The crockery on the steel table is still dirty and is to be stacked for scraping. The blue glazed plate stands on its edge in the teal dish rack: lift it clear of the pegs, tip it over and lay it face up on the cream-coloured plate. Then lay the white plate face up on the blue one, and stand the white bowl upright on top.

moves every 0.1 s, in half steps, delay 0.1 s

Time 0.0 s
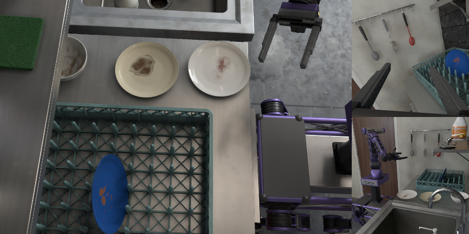C568 R562677357463508408416538538080e643624371

hold
R488506498
R471518494502500500500
R449532490504498501500
R429544486506498501500
R415554486508498502500
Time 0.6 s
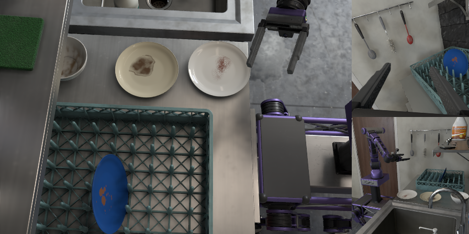C568 R554682356463510407415537537080e640626375

R411556485510500502500
R409556484510500502500
R410556482508500502500
R407558484508500500500
R407558484508500502500
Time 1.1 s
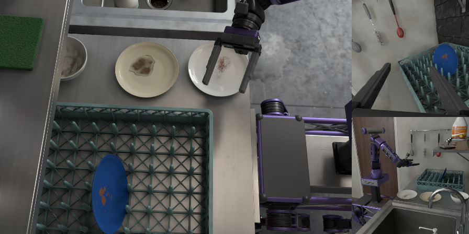C568 R530697351465515408414533539080e624636388

R407558484510498502500
R409556484508500502500
R409556484508500502500
R409556486508500502500
R407556484510500502500
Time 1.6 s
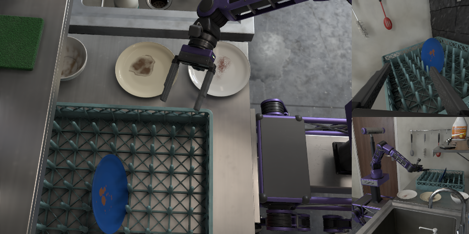C568 R505712346466522408413529539080e604652392

R408556482508500502500
R409556484508500502500
R409556484508500502480
R413554477508500502500
R419552468508500502468
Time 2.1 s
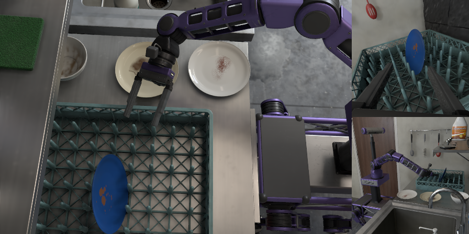C568 R481727341467528410412525540064e584674387

R436540463506500501500
R460526466504500501500
R480512478
R494506491
hold
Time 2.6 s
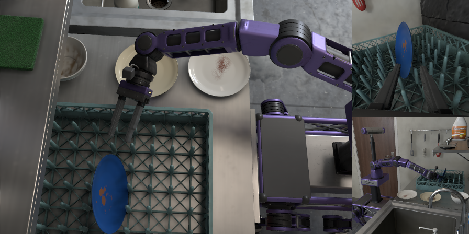C568 R469735333468531411411523540040e573691378

hold
R498500498502500500496
R491506482
R485514464500500500494
R481520451
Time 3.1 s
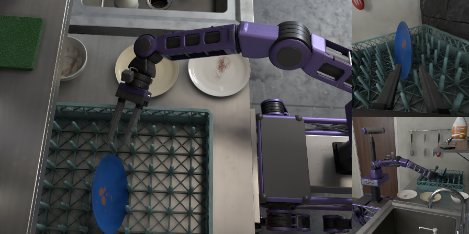C568 R468736330467532411411523540030e573691377

R479520451500502500497
R482516456
R487514463
R486510469
R489510473
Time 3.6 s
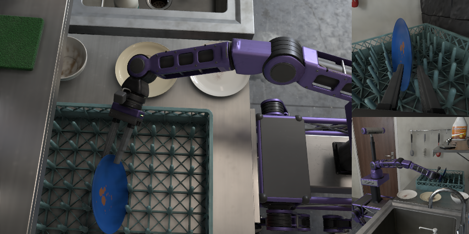C568 R463740318467531411412523541027e569697369

R493508484
R497502495500500502497
R500500500
R502500500500500500476
hold
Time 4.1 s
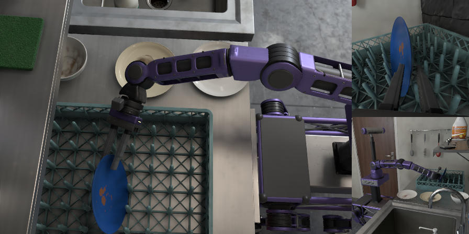C568 R462741316467531411412522541017e568700367

hold
hold
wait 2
R500478500
R500454500
R500424500
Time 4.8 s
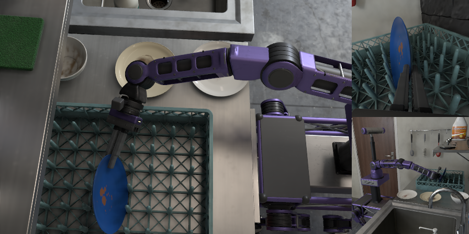C568 R462741316467532411412523541004e569698367

R500412500
R501404504494502499500
R504408509493506497500
R511426527489514492500
R518450542484522489500
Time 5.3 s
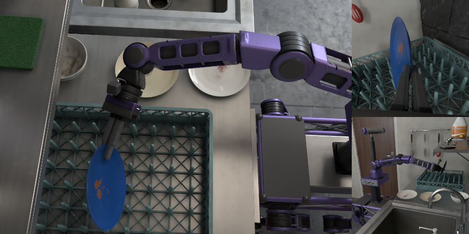C568 R463719316466531411413524542004e571686367

R525478552480526486500
R527502552479526484500
R527512552481526482500
R526514554481526482500
R526512554481526484500
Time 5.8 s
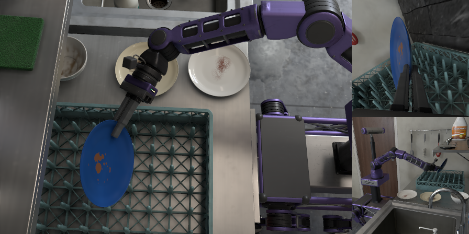C568 R468714329449524417429543556004e583668380

R526516556479526484500
R526514554479526484500
R526514554481526484500
R526514554481526482500
R526514556481528482500
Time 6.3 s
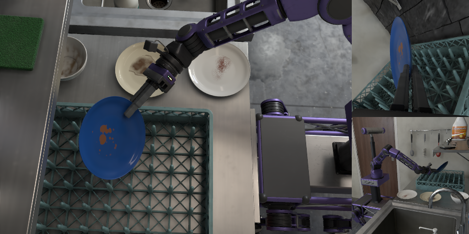C568 R475718344433520429453563562004e593661389

R526514556481528484500
R528514556481526484500
R528516554481526484500
R526516554480526486500e535486521
R526516556480528486500e533488519
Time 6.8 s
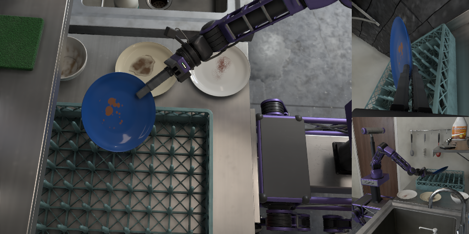C568 R481723360420522445481579558004e602655395

R528516556481528484500e530484512
R528516554481526484500e527482507
R528516556481526484500e526484505
R528516556481526484500e526486503
R530516557483528484500e524486503
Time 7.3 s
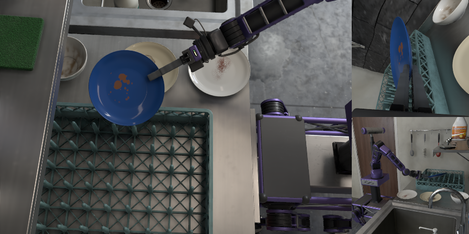C568 R488728375411527463509589545004e610651398

R528524556482528486500
R528530554480526486500
R529542552481526484500
R529552552481528484500
R525564548482526486500
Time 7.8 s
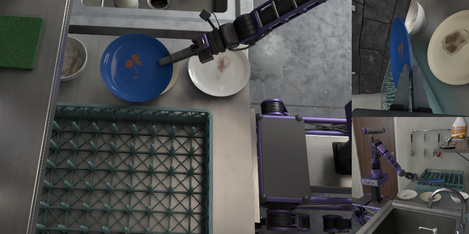C568 R496736391409538481533591524004e615649398

R524570543484524487500
R520562534488520489500
R514542521491512492500
R506520509494506497500
hold
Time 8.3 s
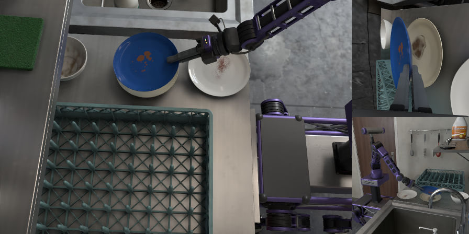C568 R501752401412547493547588504004e612653401

hold
R500498500502500502500
hold
hold
R495510503
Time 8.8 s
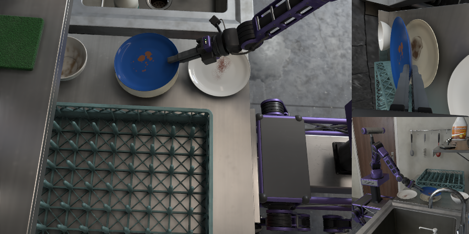C568 R501753401412548494548588503004e611653401

R491522504498502500500
R491526504496502497500
R493520503
R498518502500500500500
R498512500
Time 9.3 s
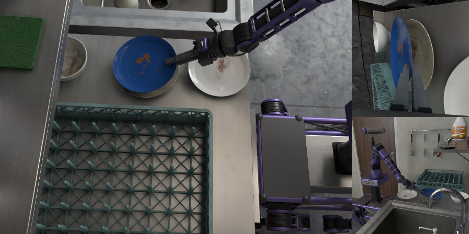C568 R500758402413550494550587501004e608657402

hold
R500502500500500500521
hold
hold
hold
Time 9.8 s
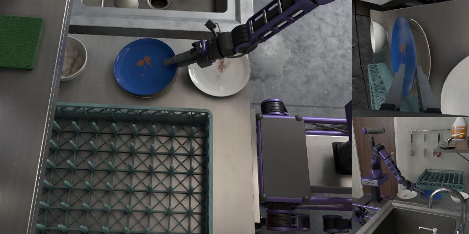C568 R499760402414550494550586502025e607658402

hold
hold
hold
R500500502500500492500
R502500500501500484500
R502500500501500474500
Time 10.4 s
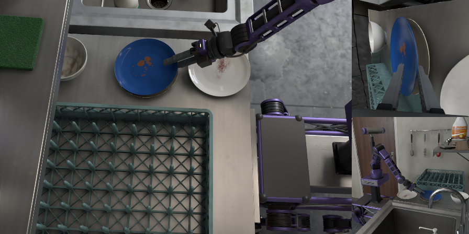C568 R500760402416554494554584501025e607658402

R502502498501500465500
R502500502501500462500
R504500501503500464500
R504498503502500468500e504518519
R504498499501500472500
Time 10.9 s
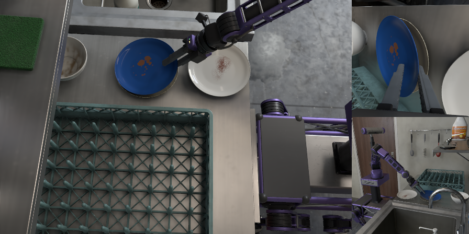C568 R501761402436577496577564503025e611658405

R511496498500500482500
R519494498500500492500
R528494501
R531494500
R536496501
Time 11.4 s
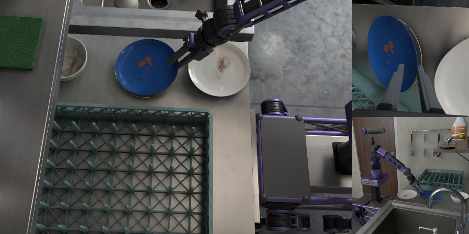C568 R506760402446584496584554503025e612658406

R544492503500498502500
R562476504498496508500
R580462507497494514500
R592464508498492520500
R598480509497492524500
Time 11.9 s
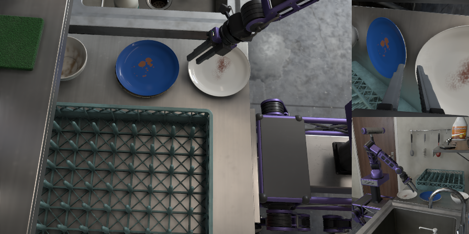C568 R522754404440579494579561505025e627650408

R604492508497490528500
R604500508494488529500
R602502508495488527500
R596502509497490528496
R594508510497490528500
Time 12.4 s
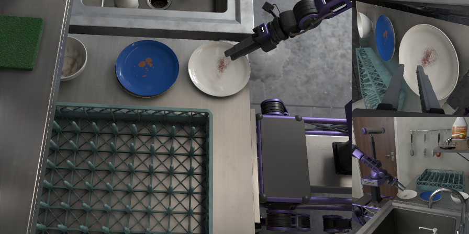C568 R550752407423562485561578510025e665658420

R589514511497490526497e694696507
R573516510498494520500
R551514502497494514500
R528512501498496508500
hold
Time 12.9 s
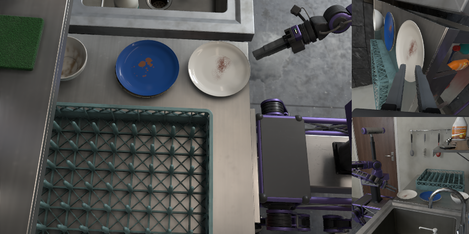C568 R569756410414546479545589511018e707699421

hold
hold
R496514501
R489526502
R487532502
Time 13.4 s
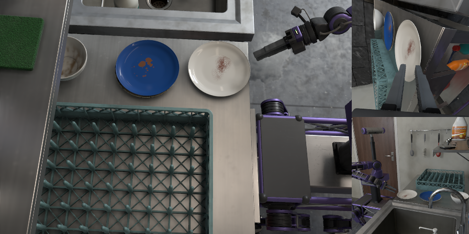C568 R569758410414546479545589511018e709704420

R488532500
R486528499
R484520499
R482512497
R480504496
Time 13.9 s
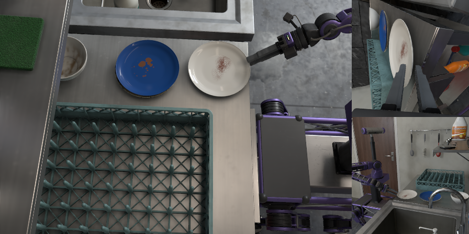C568 R565765410414546479545589511018e703706424

R482502497
R484500497
R490500498
hold
hold
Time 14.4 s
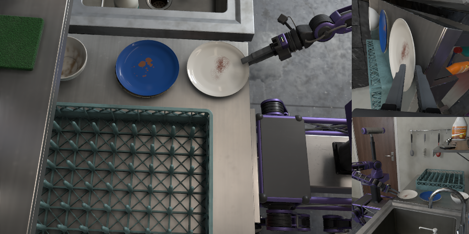C568 R561766409414546479545589511019e697702427

R500500500500500500481
hold
hold
hold
hold
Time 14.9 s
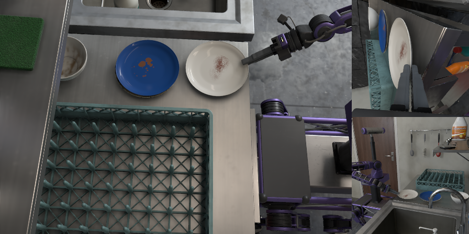C568 R561766409414547479545588511003e696701427

hold
R496478501
R486458499
R467444500
R447442500500500502500
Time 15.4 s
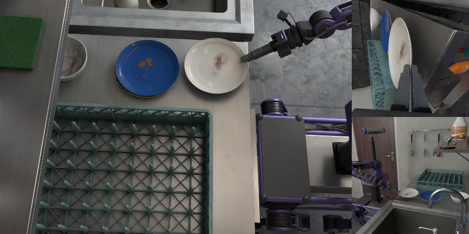C568 R559760409415547479546588511003e695697427

R424458502
R406480500500500500500
R398494503500500498500
R398494501
R398496503500500500500
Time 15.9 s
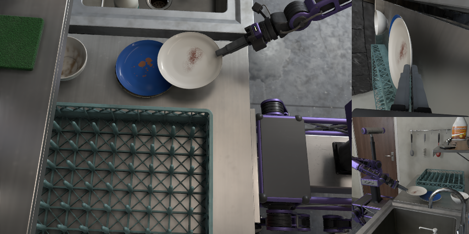C568 R536753409416549479548587512003e670681431

R398496503500500498500
R400498503
R408498502502502500500
R430498503
R453496501500500502500
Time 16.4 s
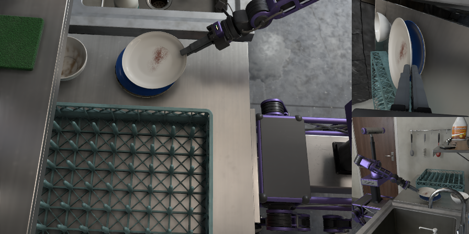C568 R509752408417552480550586512003e642679431

R479498504
R494498501500500502500
R502496500
hold
R500502500
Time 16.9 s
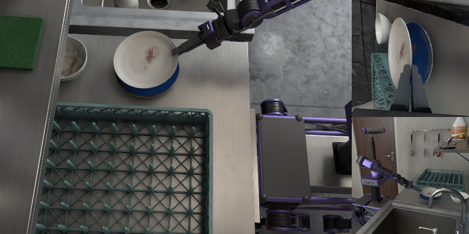C568 R505752408417552480551585512003e637680430

R498512498502498500500
R497524495507496497500
R497524495
R496516497
R500510502
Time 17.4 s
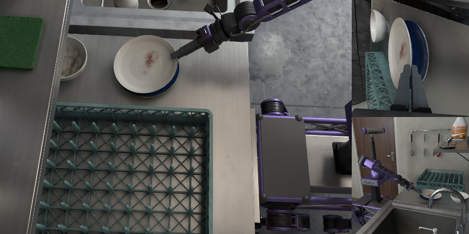C568 R505757408419555480552584516003e634680429

R500504500500500500522
hold
hold
hold
hold
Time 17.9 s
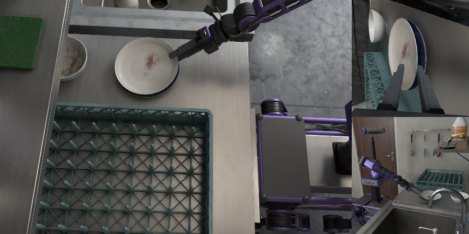C568 R505758408419555480553584516025e633680429

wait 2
R498500500502500492500
R498502500505500485500
R500502500507500475500
R502504502508500469500e460454466
R500502502508500469500
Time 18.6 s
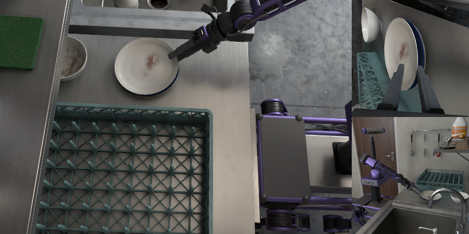C568 R504758407425564482561577519025e629675426

R502500500507500475500
R513500505505500485500
R525500507502502492500
R533490510502502498500
R529474510504504503500
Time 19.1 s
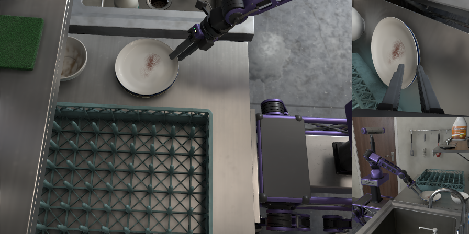C568 R507758408439578485575563522025e624668420

R505450507506510509500
R475434505509514514504
R435448500511514514500
R405474496510514512505
R391488495510512510500
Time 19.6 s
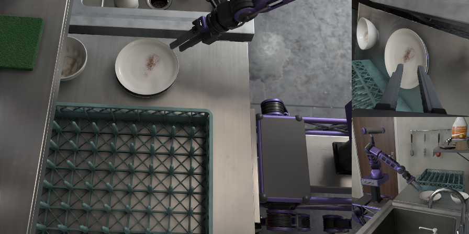C568 R504746410431572496571568520029e623655410

R391490495510512510503
R391494497508512512500
R389494495510512512503
R391494497510514510500
R389494495510512510500
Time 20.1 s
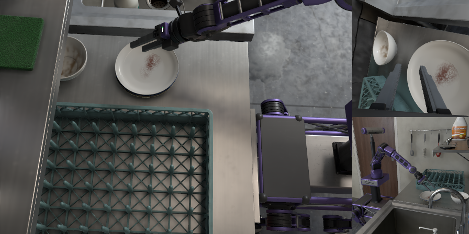C568 R475744408425565509565573518037e598657391

R394504500510512512500
R402514501510512512500
R426520502508510510500
R456524508505508505500
R478516506504504503500
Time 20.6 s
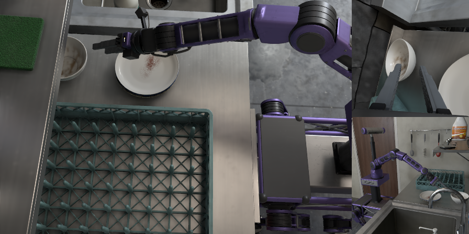C568 R449745406420556522560578517037e579673375

hold
hold
hold
hold
hold
R488512500
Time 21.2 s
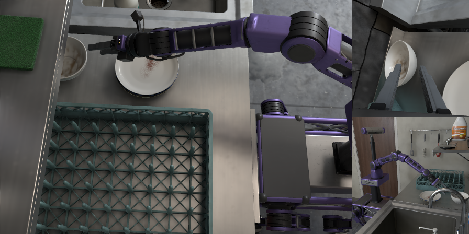C568 R446747407420555524559579517037e576677373

R476524499
R469532502
R467528504500500500497
R468524506
R473520505
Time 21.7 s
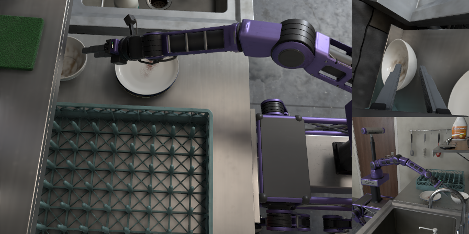C568 R440752407420555524560578517034e573689375

R476516506502498502500
R482516509
R494514511
R504510511500502500500
R512506511503502494500
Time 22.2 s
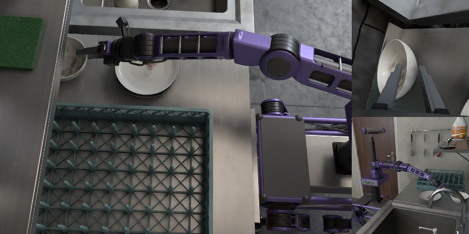C568 R436757409420555524559579518034e571704376

R520502512508500489500
R533498519516500483500
R544498527523500478500
R547498532525500474500
R546498533525498474500
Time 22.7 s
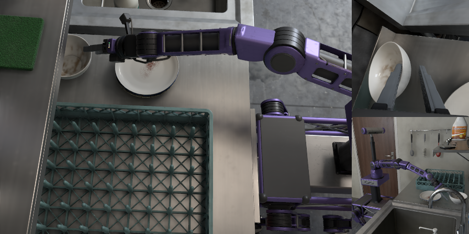C568 R442758413427561531568569526034e572696377

R545498533527498477500
R544496535529498479500
R539494532528496481500
R537494532528496483500e500474480
R528496526521496486500e500482482
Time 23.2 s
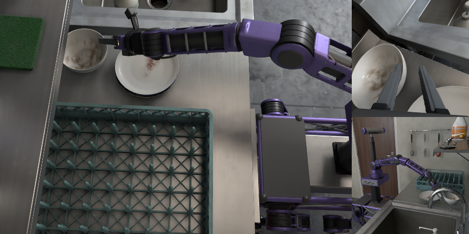C568 R453757422438564545578545542034e573686374

R517498516514498491497
R507500505510500492500
R499502494508500489500
R494504489509500485500
R492504488509500483497
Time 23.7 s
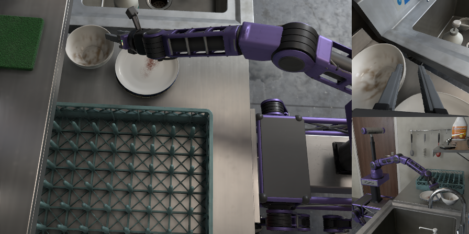C568 R457756426444563553581531549031e573685371

R492502488507500487500
R493500493506500491500
hold
R498500498
hold
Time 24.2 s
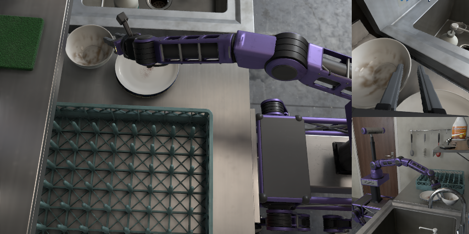C568 R456757423451566557584519551028e570692369

R500500500500500500472
R500500500
hold
hold
hold
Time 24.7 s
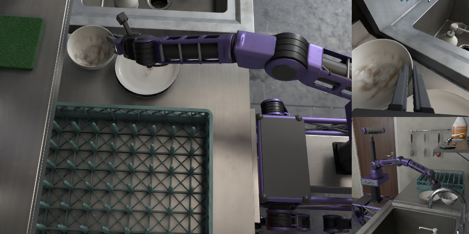C568 R456756423450565557584519551006e570691369

hold
hold
hold
R509488498
R522470494
R539450489
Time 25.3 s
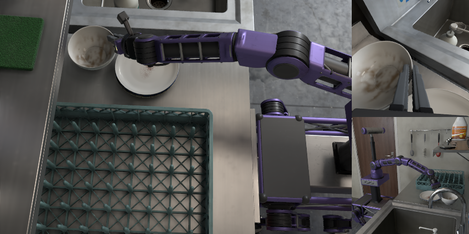C568 R457755423450565557584520551005e571690369

R554444486
R571450479
R586470476
R597486474
R597492474
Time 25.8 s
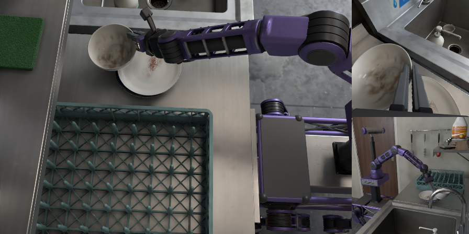C568 R475744418450565557584519552005e580663364

R594496476
R586498478
R567498482
R543498488
R520500494
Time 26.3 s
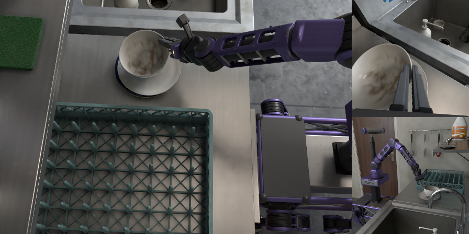C568 R497744413451566557584518552005e591647352

hold
R498498500498500502500
hold
hold
hold
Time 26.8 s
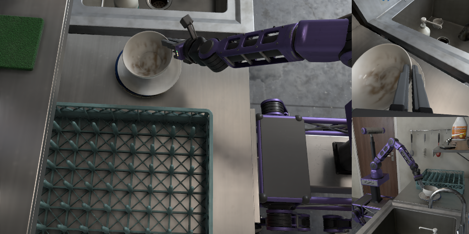C568 R498744412451566557584519551005e593646351

hold
hold
R498496500
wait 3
R502504500497500507500e496504481
R504512499491500513500
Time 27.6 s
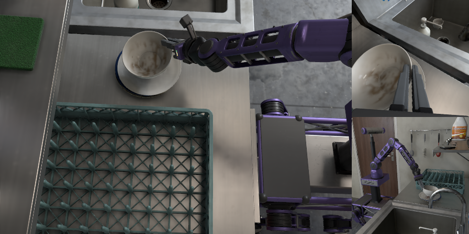C568 R498744412450566557584519551005e593646351

R507518497489500514500e495506485
R507520497489502512500e496504501
R507520497e497502514
R502514498497500504500e498502520
Re501500516
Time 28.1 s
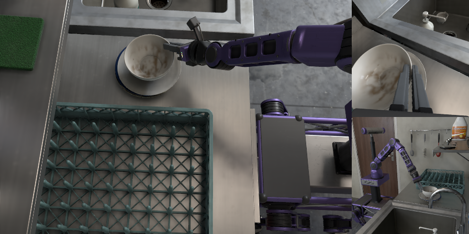C568 R499749412445565552582530549005e591647349

R498500500
hold
hold
R498498498500500500527
hold
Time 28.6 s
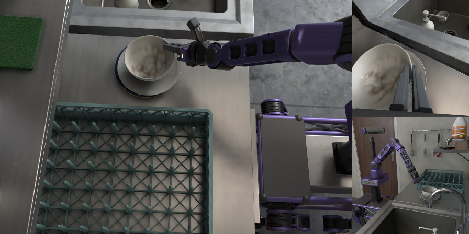C568 R499750412445565552582530549005e591647350

hold
hold
R502498498
R510486492e517484509
R520472483500500500508e533470510
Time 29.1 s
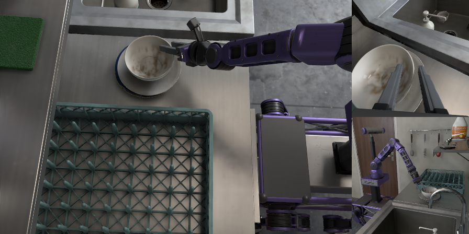C568 R499749411445565552582530549032e591647350

R527452475
R532442470500500500518
R535426466
R535418468500500500519
R533414466
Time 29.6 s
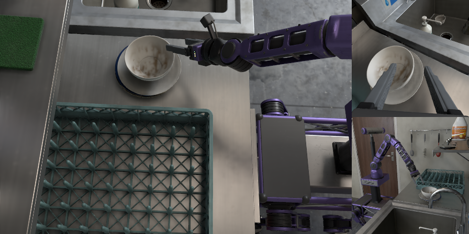C568 R508734404444565552582530549064e604637348

R532422470500500500509
R525440476
R516458483
R507482493
hold
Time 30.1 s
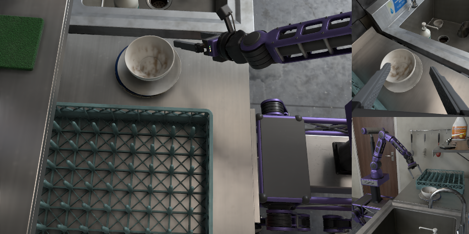C568 R514717398444565552581531549080e621627348

hold
R500500500
hold
hold
hold
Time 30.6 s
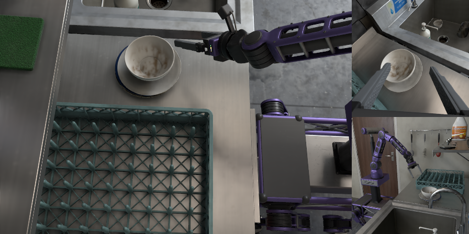C568 R515717398444565552581530549080e621627348

hold
hold
hold
hold
hold
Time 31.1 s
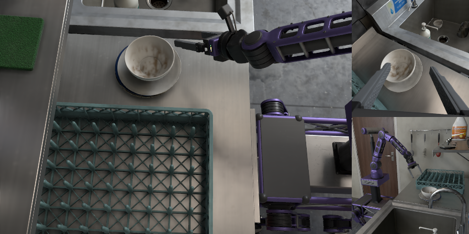C568 R515717398444565552581530549080e621627348

done
